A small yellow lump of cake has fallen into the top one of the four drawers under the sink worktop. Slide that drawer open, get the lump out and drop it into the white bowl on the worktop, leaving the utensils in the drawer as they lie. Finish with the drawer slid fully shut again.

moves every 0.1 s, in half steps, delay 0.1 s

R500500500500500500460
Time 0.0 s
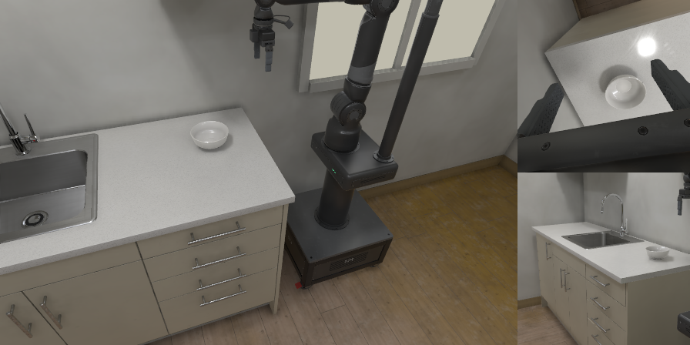C541 R503627550499600500533500406110e603573564

R499506489501492502460
R498516471503480505460
R497530447506464511500
R494540430510452515460
R489548417513442516460
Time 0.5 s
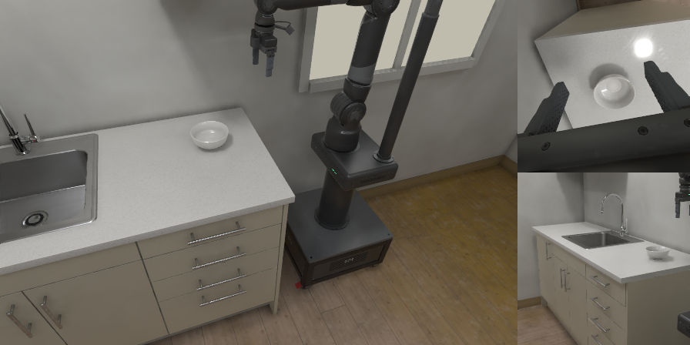C541 R502631542494600502549504413091e604573564

R487552409516438517460
R486556406517436516460
R486556403522434515466
R485554404524434515500
R486552403525436514500
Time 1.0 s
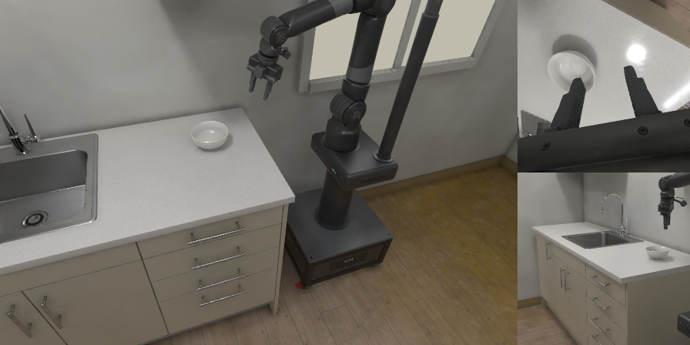C541 R499644519478597511585525453046e600573562

R487552405526438511500
R488552402528438510500
R488550402533438510500
R490548401534440509500
R489546399536442508500
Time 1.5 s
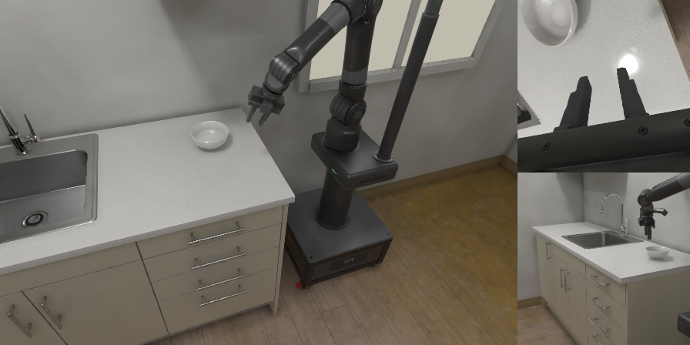C541 R496658494461590519592537512034e587573554

R490546401538442507500
R491546398540442506500
R492546400541444505500
R493546399543446504500
R492546400545448503500
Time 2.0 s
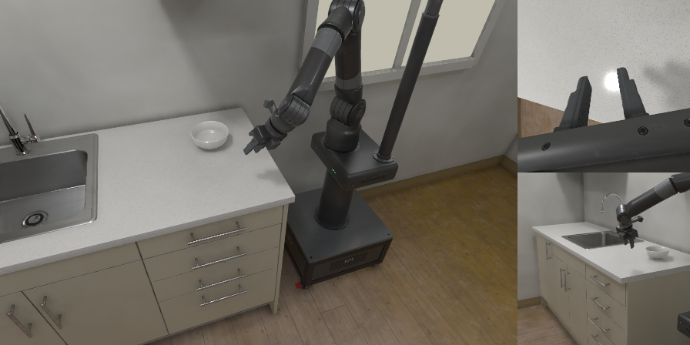C541 R493671467445579526568524570034e567581532

R493546399549450503500
R492546400551452502500
R492548400551452502500
R491550403552454499500
R492554404554456498500
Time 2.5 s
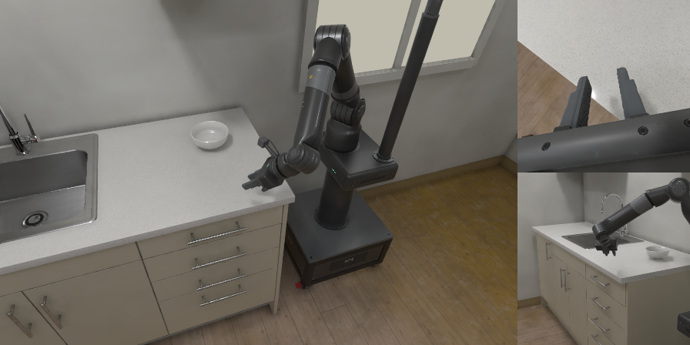C541 R491683441432566533532486594034e555597508

R489560408556460499500
R486568415556462499500
R483576423558462498500
R477582440560464497500
R468592458562466496500
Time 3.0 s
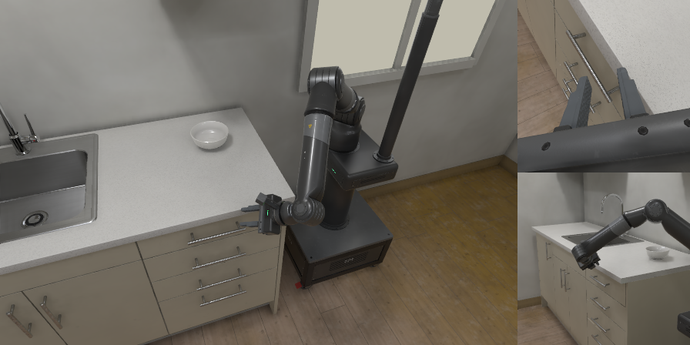C541 R487701421422549538501440580034e552621484

R465590480557472497500
R467582497552476495500
R472564508541482496500
R479546511530486497500
R487526509518492499500
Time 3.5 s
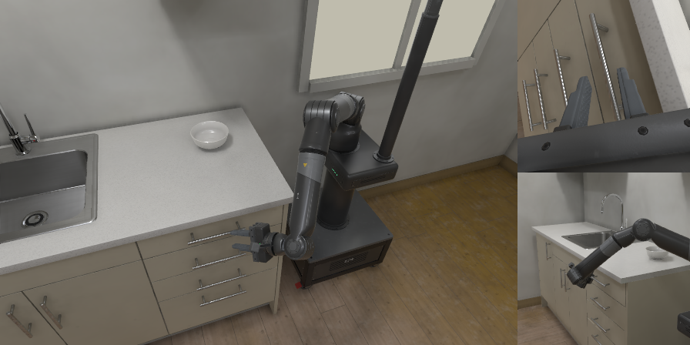C541 R480719420416536540485413548034e550639475

hold
R498502501
hold
hold
R496510518
R491518539e483488514
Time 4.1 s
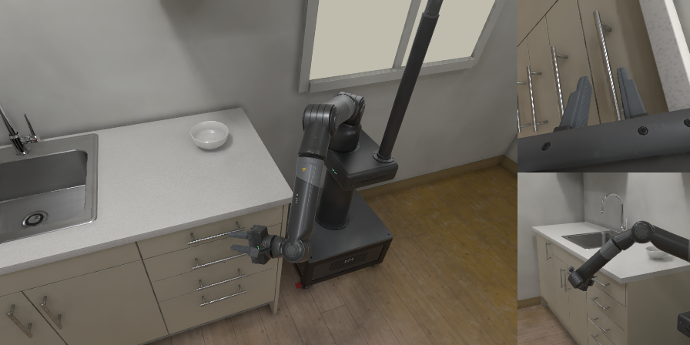C541 R479721421415535540485412545034e549639475

R486526555
R487526557500500500466
R489526551
R490520541
R495512525
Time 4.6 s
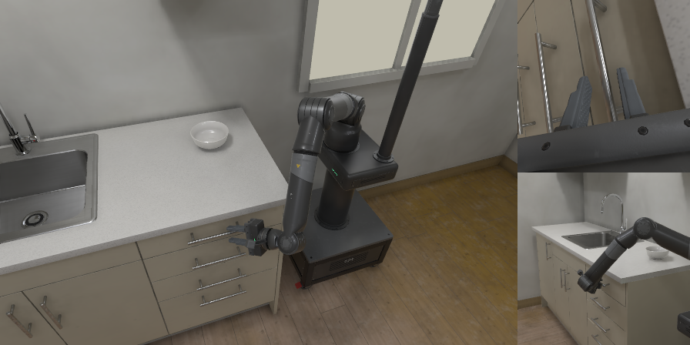C541 R476728434415535540485412545025e545636479

R498504508
R505500488
R509500475
R513500461497500499500
R517500448495498498500
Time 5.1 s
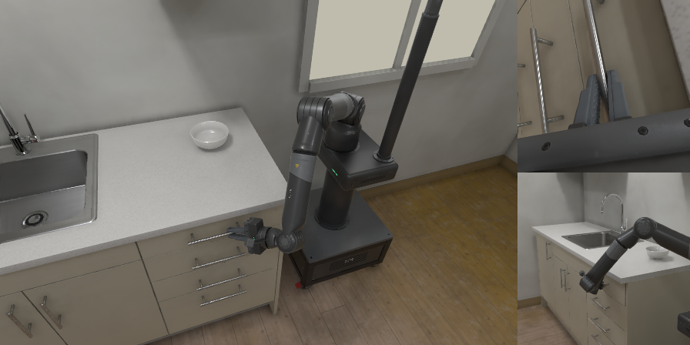C541 R476728434416535541485412544012e545636478

R525500428487498498500
R528500417482496496500
R532500408477496494500
R535502400473498492500e512532480
R537502392470498491500e514538479
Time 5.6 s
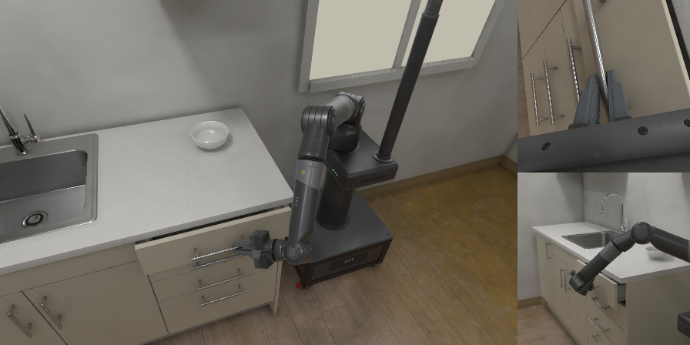C541 R483728414417544535481419556012e549643473

R537502392470498491500e517542477
R537502392470498491500
R536504394470498491500
R534504398472500490500
R530504409475500491500
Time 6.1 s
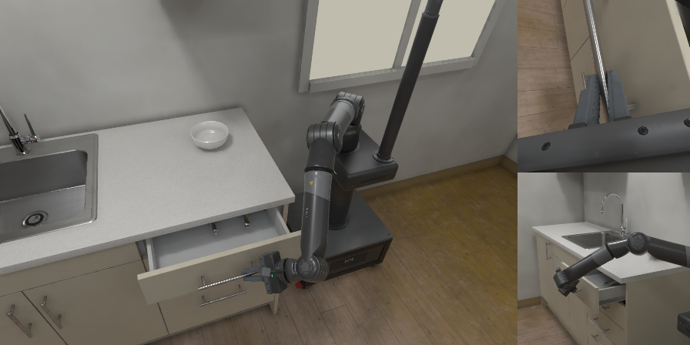C541 R492729389421557522475436573012e555656467

R523504429480500493500
R515504449486500494500
R508504473
R502504487
hold
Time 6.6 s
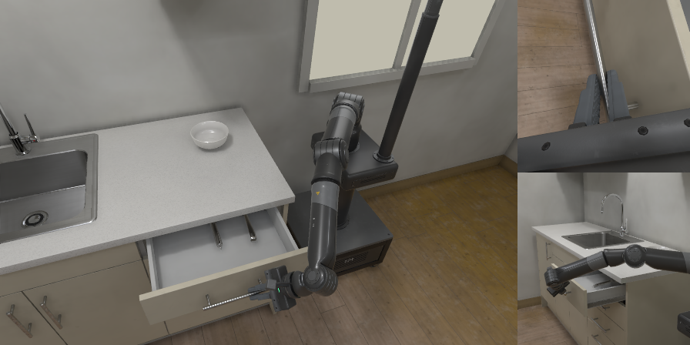C541 R496729378424562517473444578012e560666463

hold
hold
R500500500500500500500
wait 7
R500500500500500500514
hold
hold
hold
hold
hold
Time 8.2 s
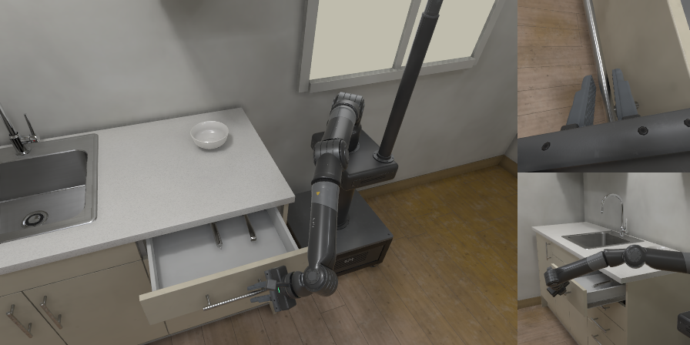C541 R496729378424562517473444578026e560666463

R500498500497500499500
R502490492489500497500
R503478485482500496500
R507452478481500494500
R506430481486500494500
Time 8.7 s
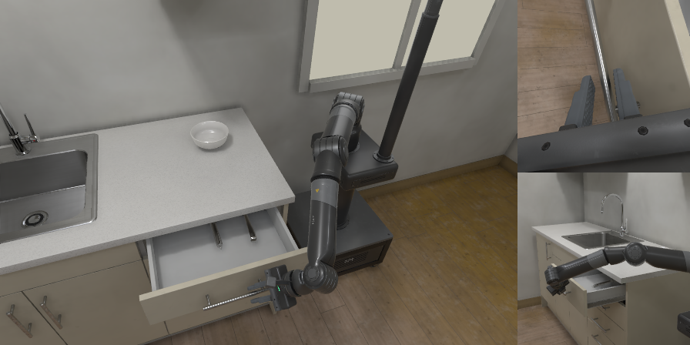C541 R496726376425565512472451583026e559660464

R503404496
R496398518496500497500
R487404548492500493500
R482426571484500488500
R478458594478502480500e436362605
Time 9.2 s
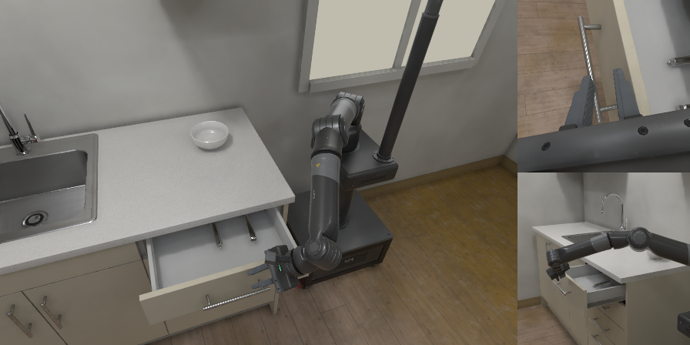C541 R495704380428569506469460586026e553635475

R479494600473502476500
R479532595471504472500
R486562580473504471500
R494582553478504471500
R500582525481504476500
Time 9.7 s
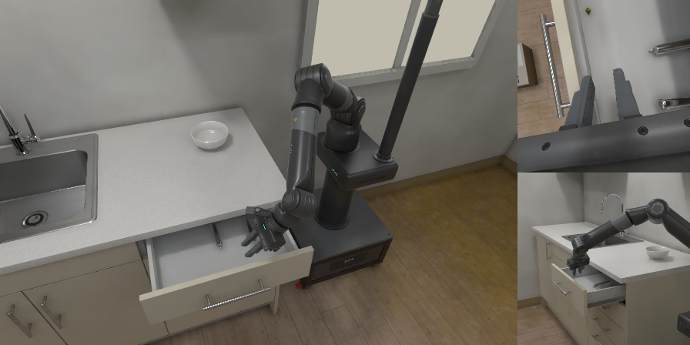C541 R491707401442581492466485593026e542616495

R507568496486502483500
R510546481492502489500
R512524468
R515510460498500496500
R519504447499500494500
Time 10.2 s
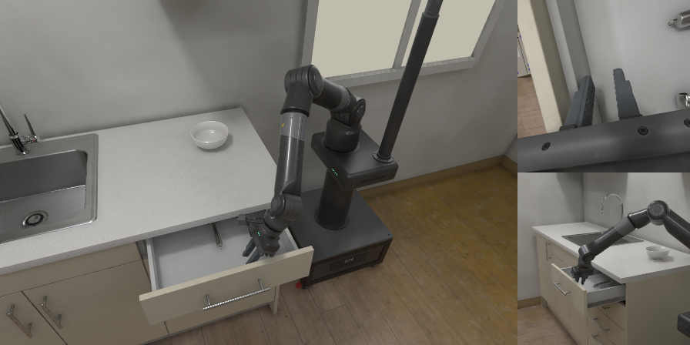C541 R492721400453587484467500595026e536620496

R525502432498498488500
R530502420498498483500
R529502419497500481500e496568459
R527502428497500486500e500562462
R520500448497500490500
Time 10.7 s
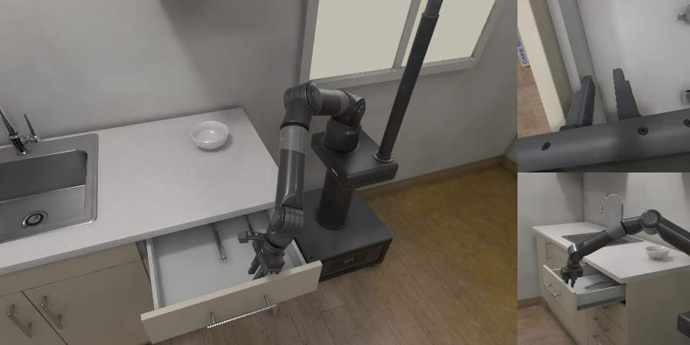C541 R498722383464592483468505594025e536636485

R511500474
hold
R499498498
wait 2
R495492503500500504500
R488480511499500512500
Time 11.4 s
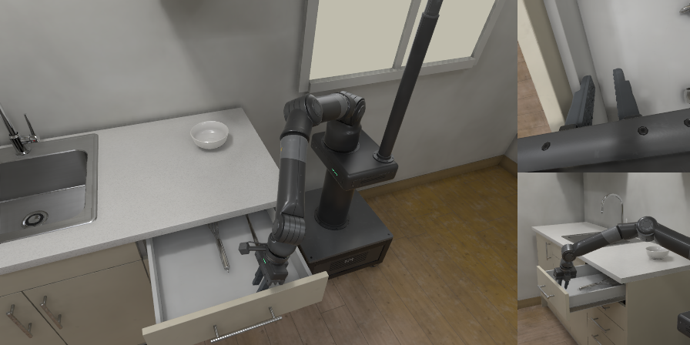C541 R500722378466592482468507594026e536638483

R480464513498500522500
R472448508498500530500
R471442497498500535500
R473440487501500536500
R476450485500500530500
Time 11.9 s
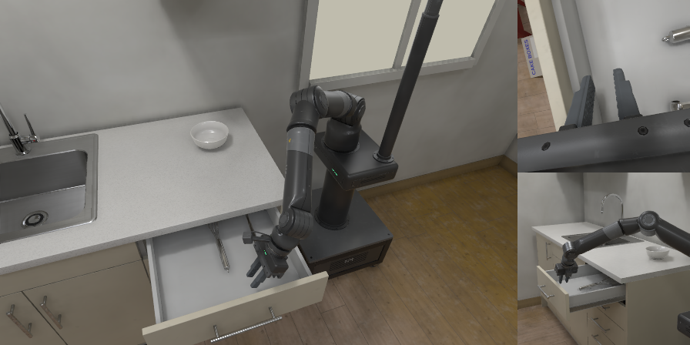C541 R495713379449584481467501594026e541631484

R483464486501500522500
R487476493500502513500
R497490495
R497498499499500503500
R500500500
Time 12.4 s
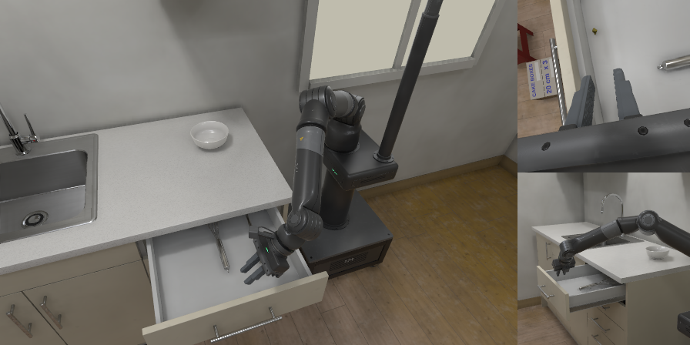C541 R491705377436575482468495594026e547630481

hold
R503498496500500500518
R507494480499500498500
R515490460496500497500
R519492447495500498500
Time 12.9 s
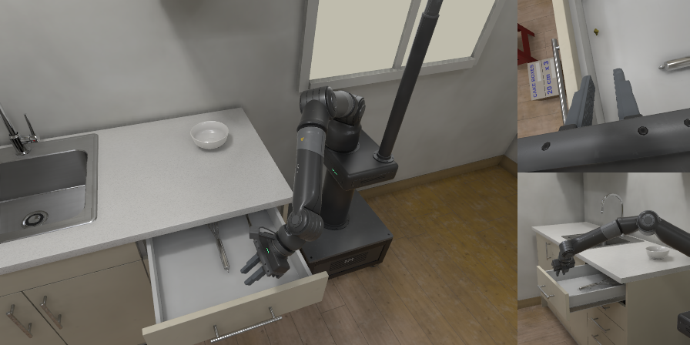C541 R492704375436574481467495594026e547630481

R520504444495500498500
R514522458
R508536477497500499500
R502536495497500499500
R499530503
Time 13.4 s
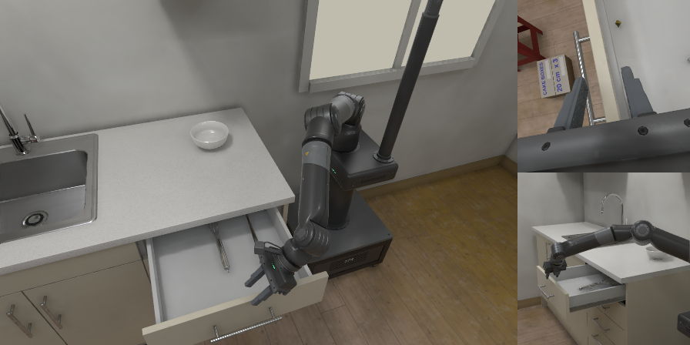C541 R495707365437575479467499594044e551641473

R495518512
R494510519
R493500522
R492500523
R490500528
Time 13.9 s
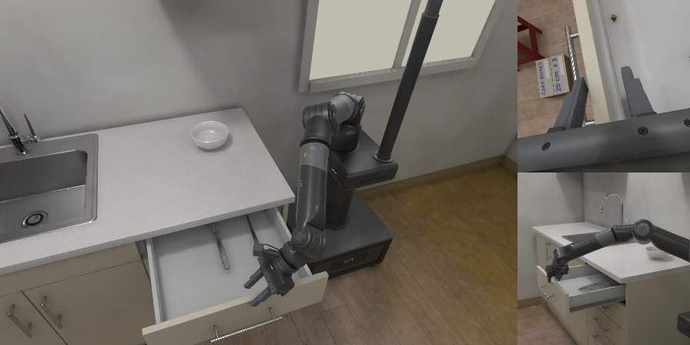C541 R494712367437574478467500594044e549639475

R485498540e479466529
R479498554
R476498565500500500500
R473498576
R472498579
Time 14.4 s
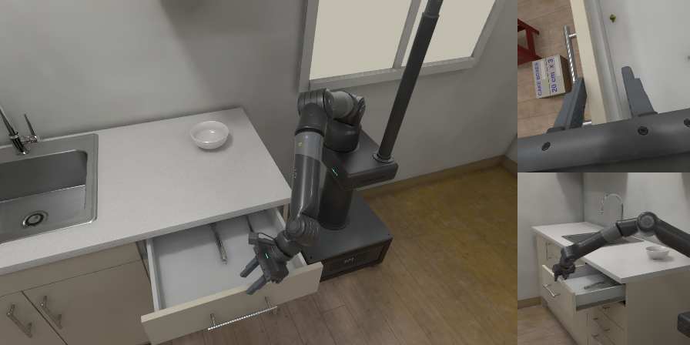C541 R490712379437574478467500594045e544627485

R474500571
R478500560
R483500545
R487500534
R493500520
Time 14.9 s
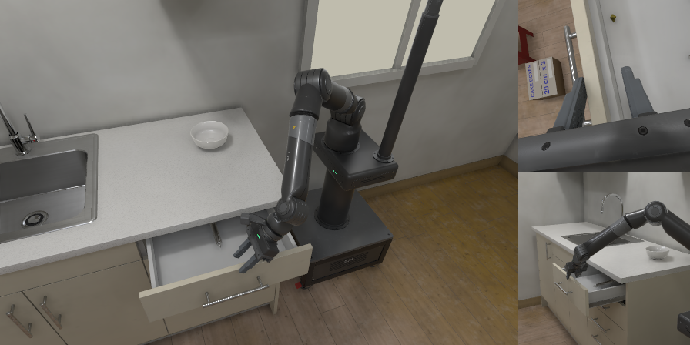C541 R486712393437574478467501594044e543619492

hold
hold
hold
R498496501
R497482495
R490466490
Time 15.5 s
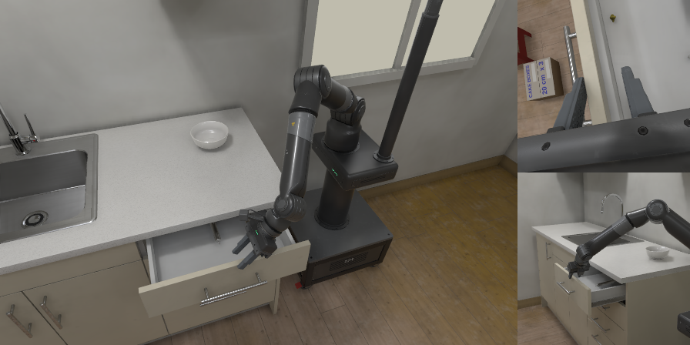C541 R485711395437575478467500594044e542618493

R475456491
R453460501
R426476515501498493500e455512526
R406498523501496486500e434528533
R393522526500492475500e415554537
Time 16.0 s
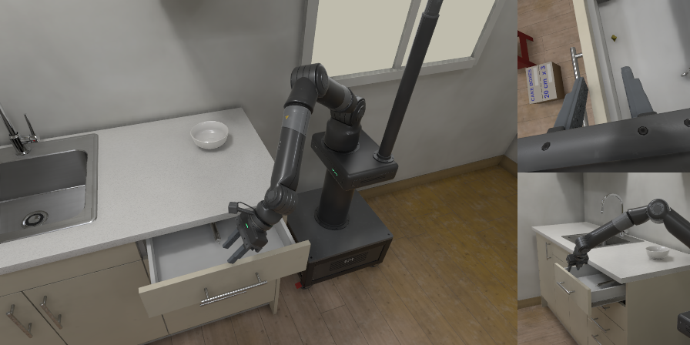C541 R473703396439577478466501594044e535620498

R399538516501488468500e409580529
R404554504502488462500
R417562490502488462500
R437560484501490468500
R459550483499492478500
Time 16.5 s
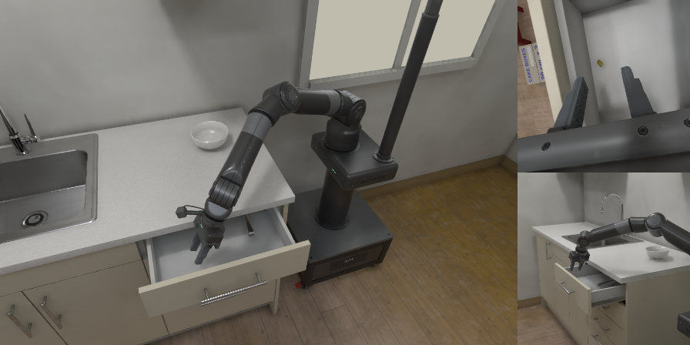C541 R450715397466591475460510591044e517647498

R482528487501496488500
R494512494
hold
R500498500498500501500
R500498500
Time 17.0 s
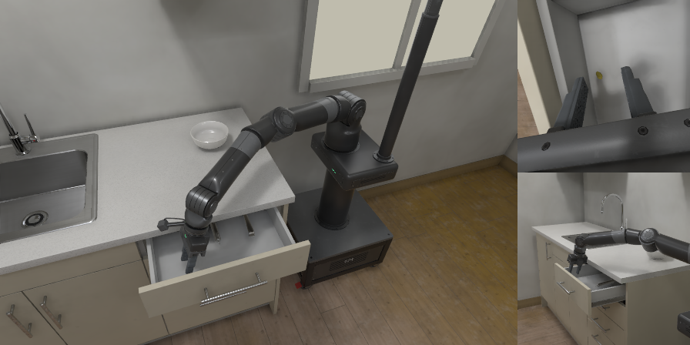C541 R446721396474593475458513590044e517656494

hold
hold
R502502499499492503474
R505506497497484504500
R509510495496474505500
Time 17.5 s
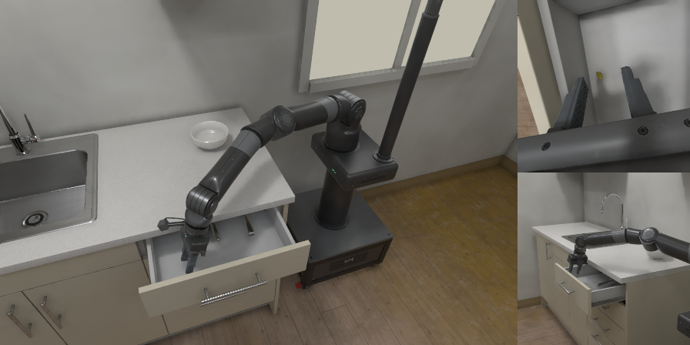C541 R447721395474593473455513588044e516655496

R511514494497470506500
R511518494496466509500
R510518493494464510500
R508518494494464510500
R506518494494466510500
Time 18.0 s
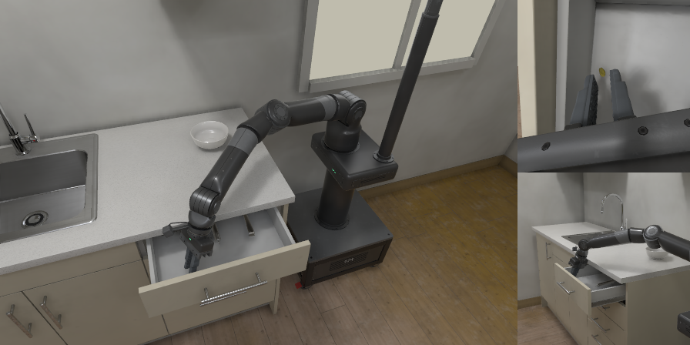C541 R449725394476590463432512572018e511654502

R505518493494468510500
R502518495494472510500
R500520491495480507500
R496522493497488504500
R497516495
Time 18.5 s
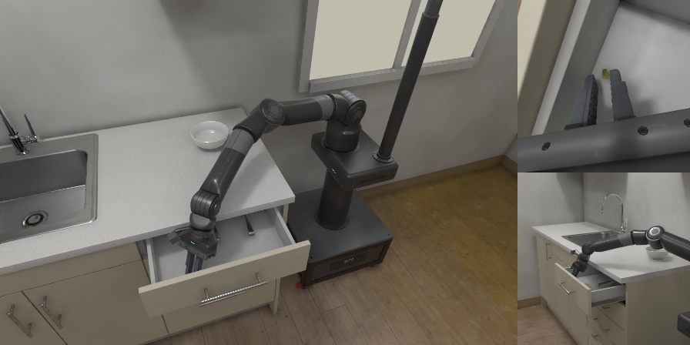C541 R449729393479586454417509555018e508656506

hold
hold
hold
R500500500
R499502498
R498506496
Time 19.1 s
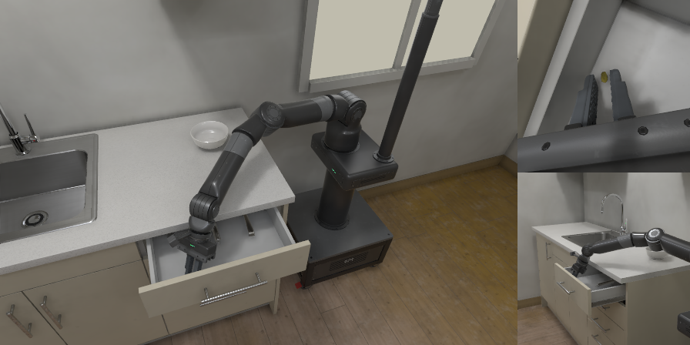C541 R449731392480586454416509553018e508658505

R497508495
R497510495
R497510495
R497508495
R498508496
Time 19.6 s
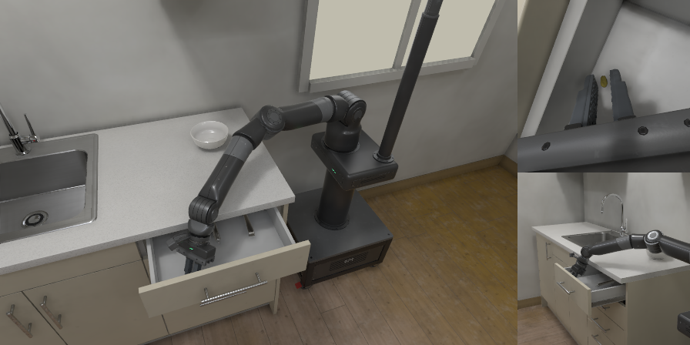C541 R448734391480586454416509553018e509662503

R501510497
R500510500
R500510500
hold
R500500500
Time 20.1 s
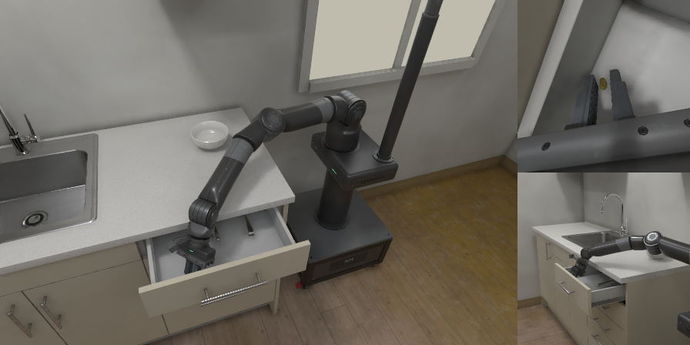C541 R448736390480586454416509553018e509663502

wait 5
R500500500500500500491
hold
hold
hold
hold
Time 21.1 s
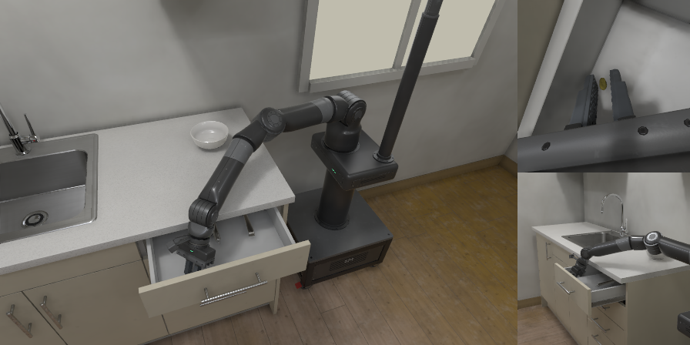C541 R448736390480586454416508553016e509663502

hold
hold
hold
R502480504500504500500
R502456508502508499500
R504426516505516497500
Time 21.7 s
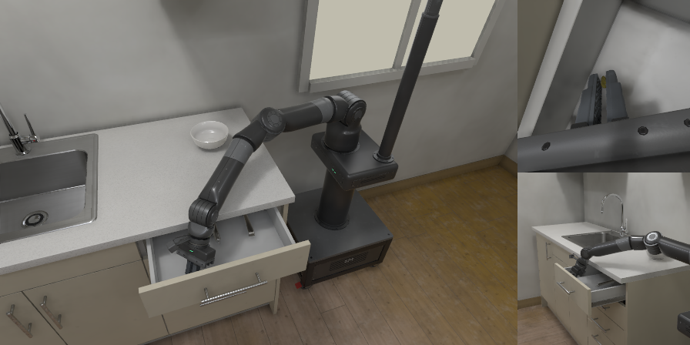C541 R448733391479586454416509554009e509659503

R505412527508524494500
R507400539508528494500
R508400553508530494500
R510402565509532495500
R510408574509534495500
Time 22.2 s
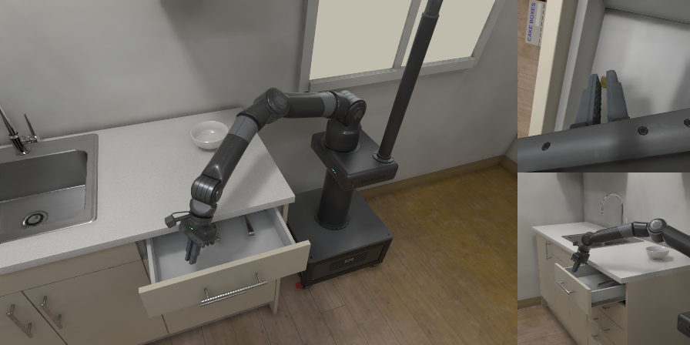C541 R450711400474590464431509572010e513638509

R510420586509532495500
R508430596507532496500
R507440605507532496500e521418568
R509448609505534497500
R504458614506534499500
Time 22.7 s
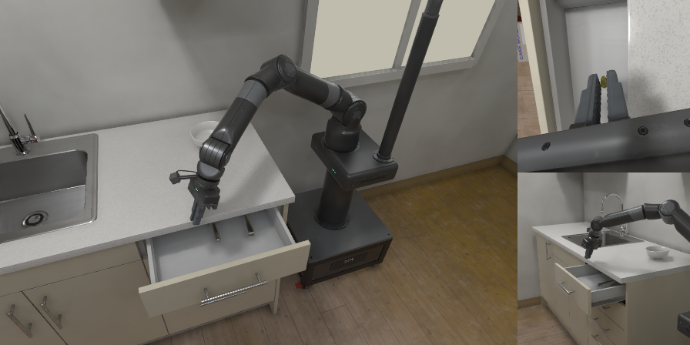C541 R452693420469592476452506587010e518620521

R504462614506534499500
R502470617507532501500
R502472617507532501500
R500478618505532502500
R498482619505530502500
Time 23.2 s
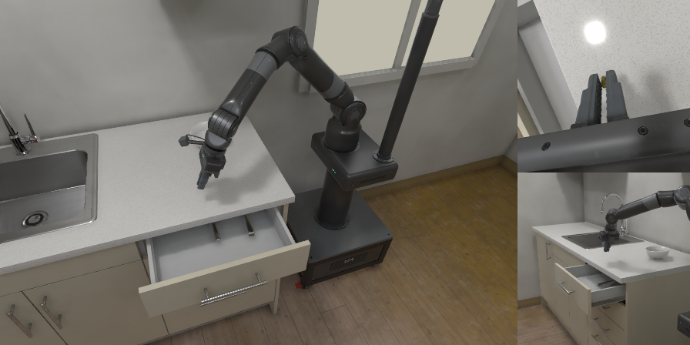C541 R453684452464593492482502598009e529599538

R498484619503518501500
R500486618502508499500
R497488617
R498490615
R497492617e540472562
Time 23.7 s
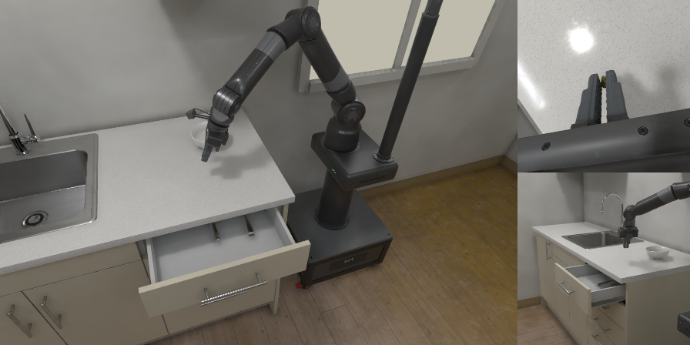C541 R453680479462593497493500600009e538590551

R497492617e541474560
R495494618e540476553
R495496614e542480545
R496498611e541482542
R499500603e536486537
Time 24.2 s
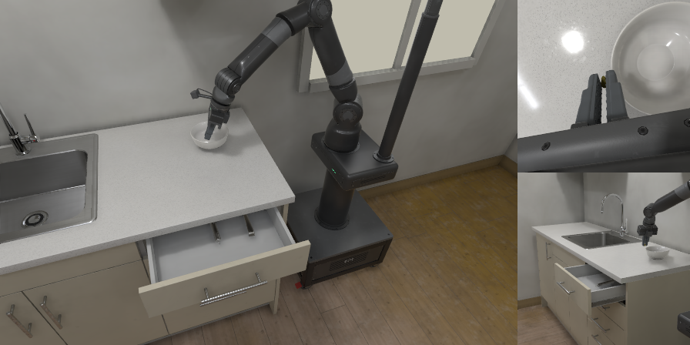C541 R453679508462593497493500600009e549584565

R502500583
R502502558
R501500531
hold
hold
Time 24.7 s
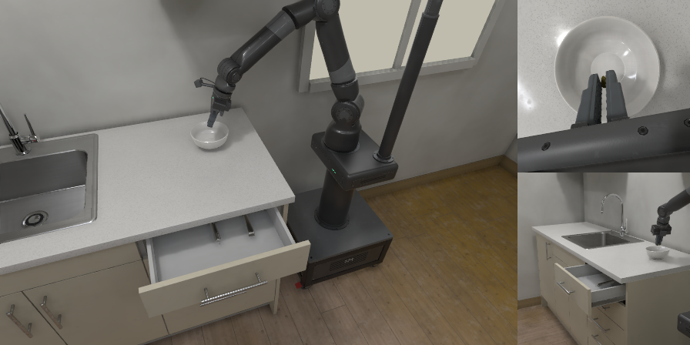C541 R453679527462593497493500600009e555581571

hold
hold
R496518497
R491540496
R491558496
R495562498
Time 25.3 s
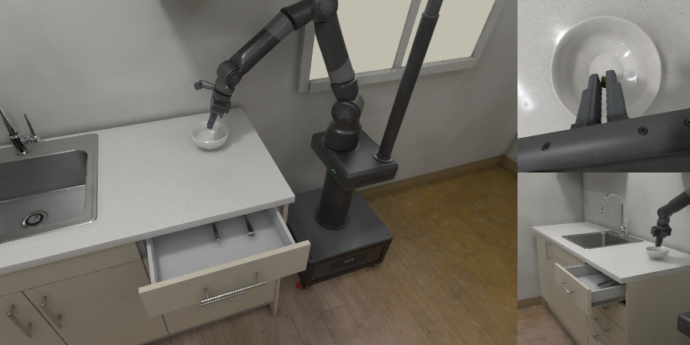C541 R452684527463593497493500600009e551583571

R497556499
R498544501500500500522
R498522501
hold
R502500499
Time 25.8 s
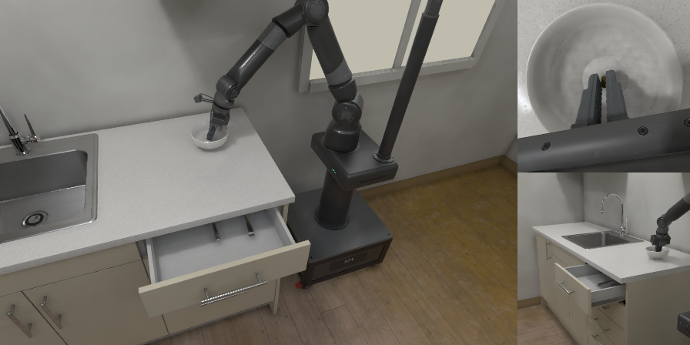C541 R451695526463593497493500600011e546585570

R501500502
hold
hold
hold
hold
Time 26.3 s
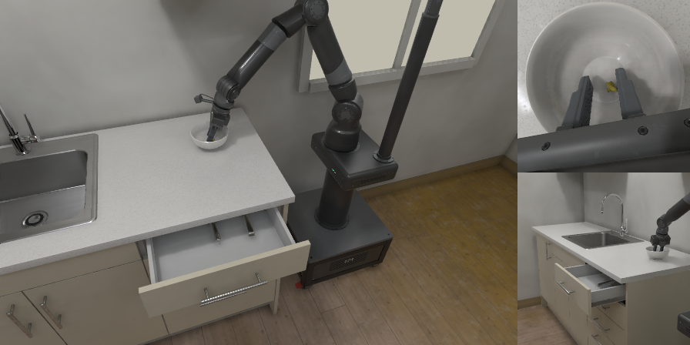C541 R451695526463593497493500600031e546585571

hold
hold
R502474495500500500497
R505450488
R506434486
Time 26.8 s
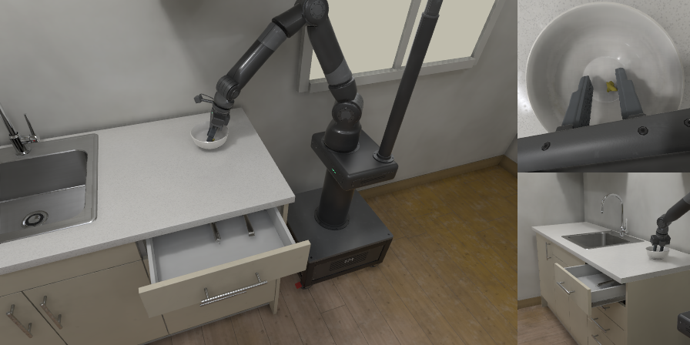C541 R451692526463593497493500600031e548584570

R505440484
R509454470502498504500
R515472451503496505500
R524488426504494507500
R529496410506492508500
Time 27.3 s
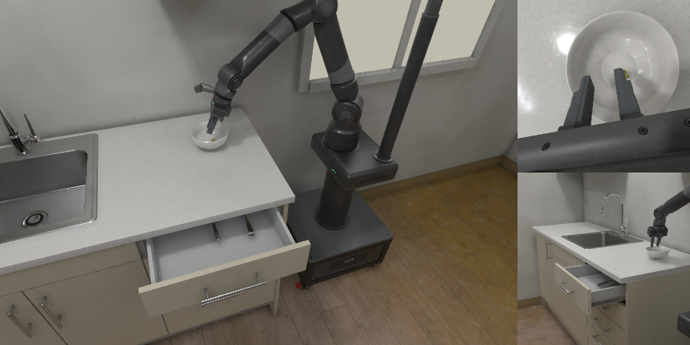C541 R453680519461592498492499600028e553582568

R532502394508490511500
R533506392508492511500
R534508391507492512500
R534510393507492512500
R533510392508490511500
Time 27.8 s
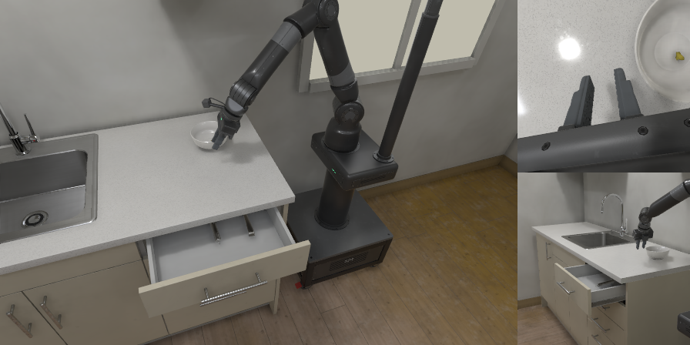C541 R462681491452588501485491598028e551583553

R533512392507492510500
R534514391507492510500
R533514392508492511500
R533516392508492511500e469532435
R533514392508492511500
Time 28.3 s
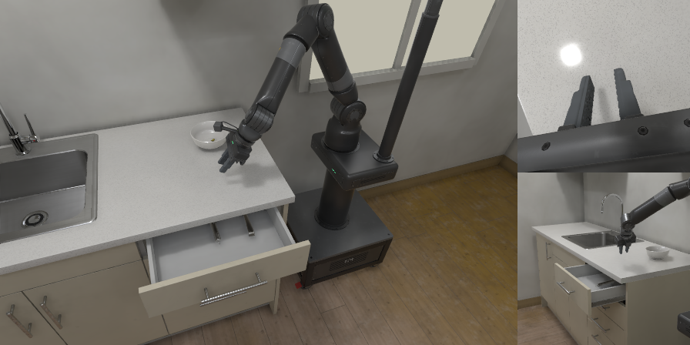C541 R470685464444583504479482596028e545589537

R533516392507492510500
R534516391508492511500
R534520393510492510500
R534520393510492510500
R532522394510492510500
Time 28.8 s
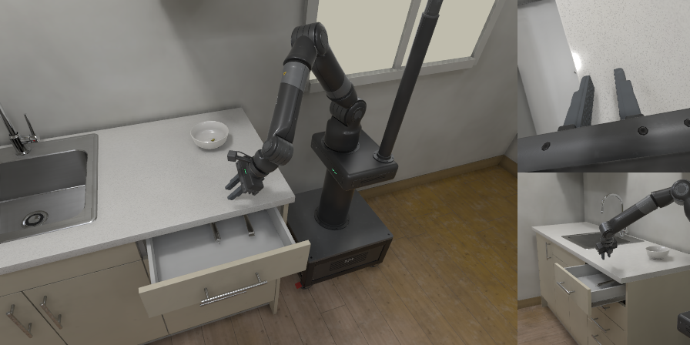C541 R477689439437578506475473593028e541597521

R533522392508492511500
R532524394508492511500
R532524394510494510500e509572411
R532528394510494510500e513580409
R532534394509494509500
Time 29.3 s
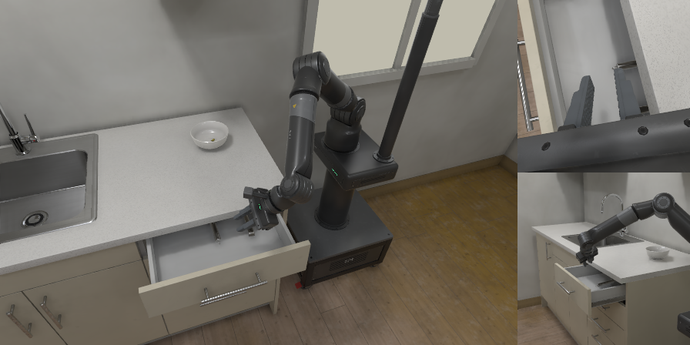C541 R485695412430571508472462588028e542613498

R531538397507494510500
R530544400506494508500
R529556405
R524566419
R516578446500500500500
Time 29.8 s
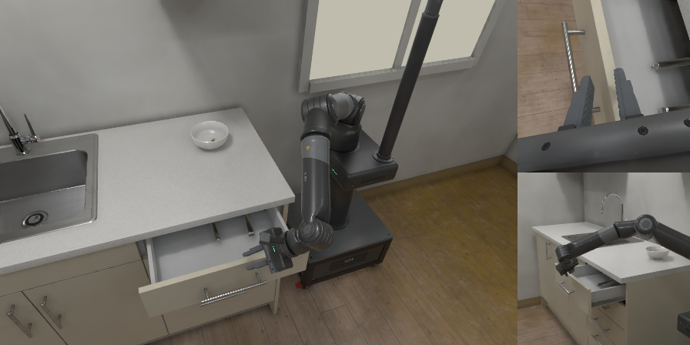C541 R493707384426566510471455584028e551643472

R506580474
R495576503504500503500
R493564520509500504473
R489552526514500504500e490526499
R491540525514500504500e490522499
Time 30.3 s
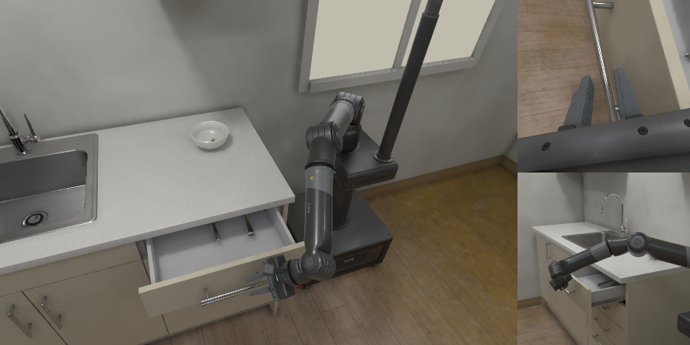C541 R494725382425564513472450582028e553655468

R490522528511500503500
R489508531506500503500
R485498540507500505500
R481496549512500505500
R475494568520500507500
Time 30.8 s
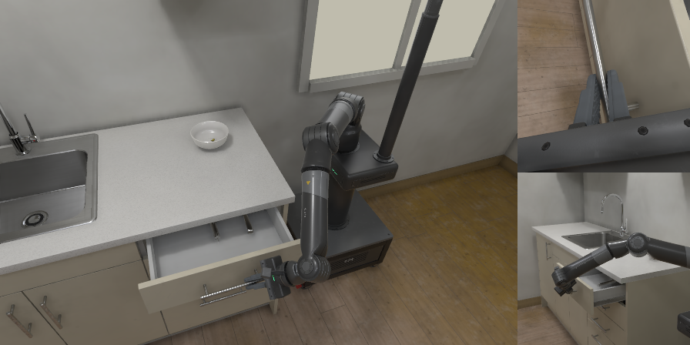C541 R492730388423561517473444578012e550654469

R468494588527500513500
R463494604533500514500e477462526
R460494612537500514500e476466527
R459494613539502513500
R460494608536502512500
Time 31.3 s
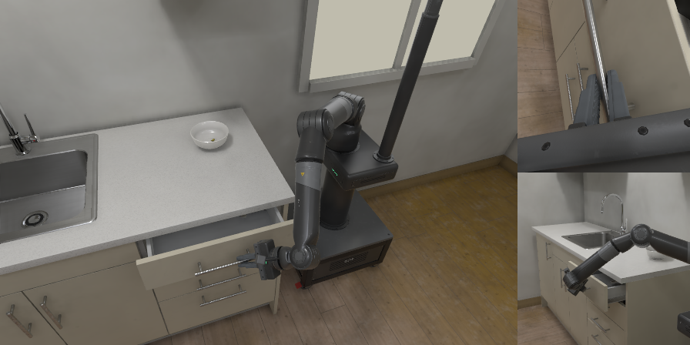C541 R484729409418549529478426563012e545644475

R467496590530504509500
R475496572523504508500
R482496551514502506500
R487498539
R489498531503502501500
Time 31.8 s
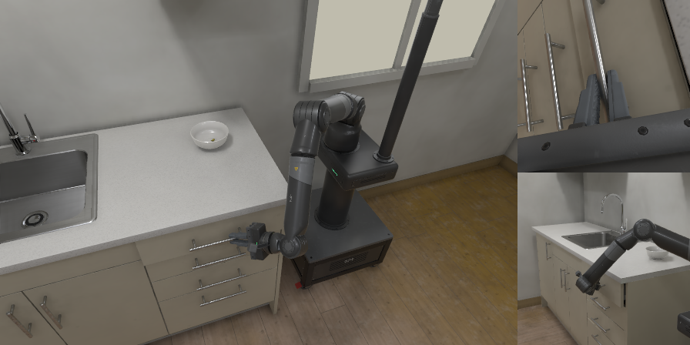C541 R477729430415535539484412545012e543639479

R490498528e487492514
R494498514
hold
hold
R500498500500502500520
hold
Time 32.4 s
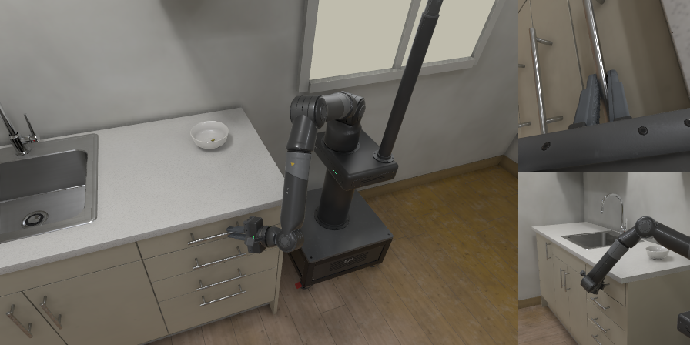C541 R475729436415535540485412544012e540636482

hold
hold
R502500499
hold
R504494491
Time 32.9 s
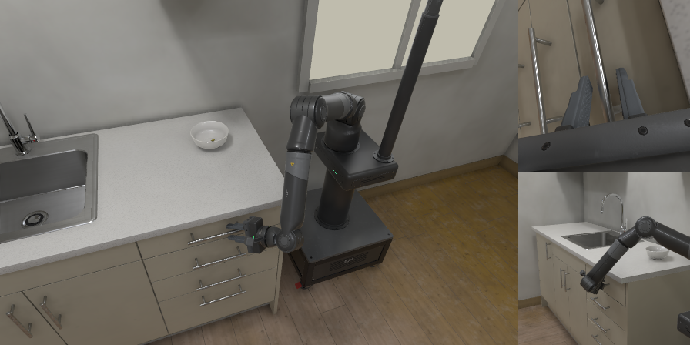C541 R475728435415535540485412544032e540637481

R509486475
R515472456
R521462441
R524452435
R525450437
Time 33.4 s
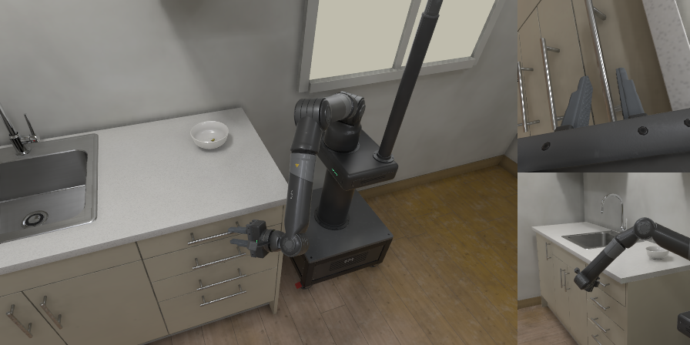C541 R479721424415535540485412545032e545638478

R518456449
R513466461
R507478476
hold
hold
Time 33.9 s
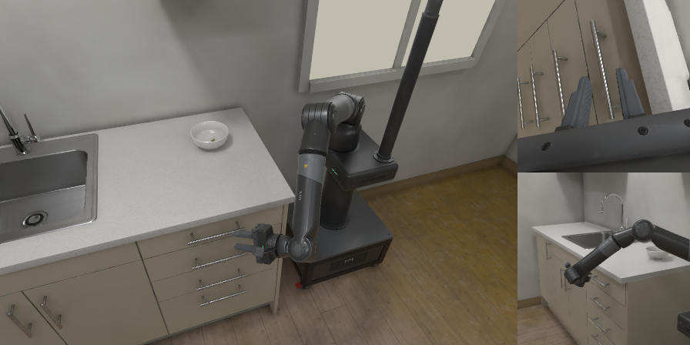C541 R482714415415535540485412545032e549639475

hold
hold
R500498500
hold
hold
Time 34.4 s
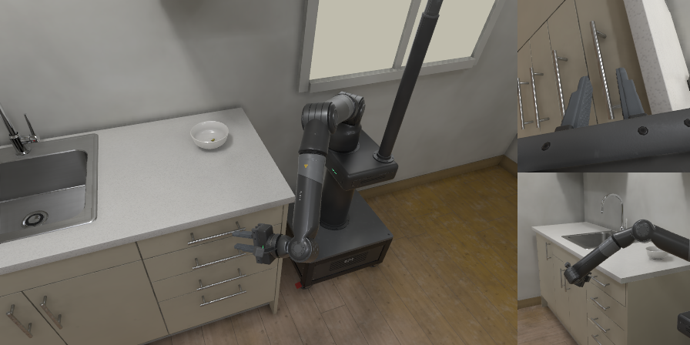C541 R482713416415535540485412545032e549639475

hold
hold
hold
hold
hold
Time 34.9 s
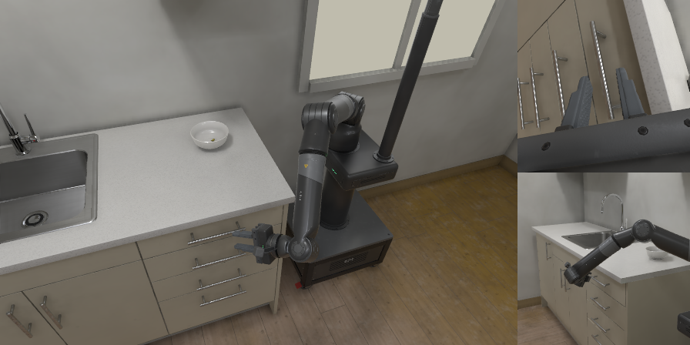C541 R482713415415535540485412545032e549639475

done
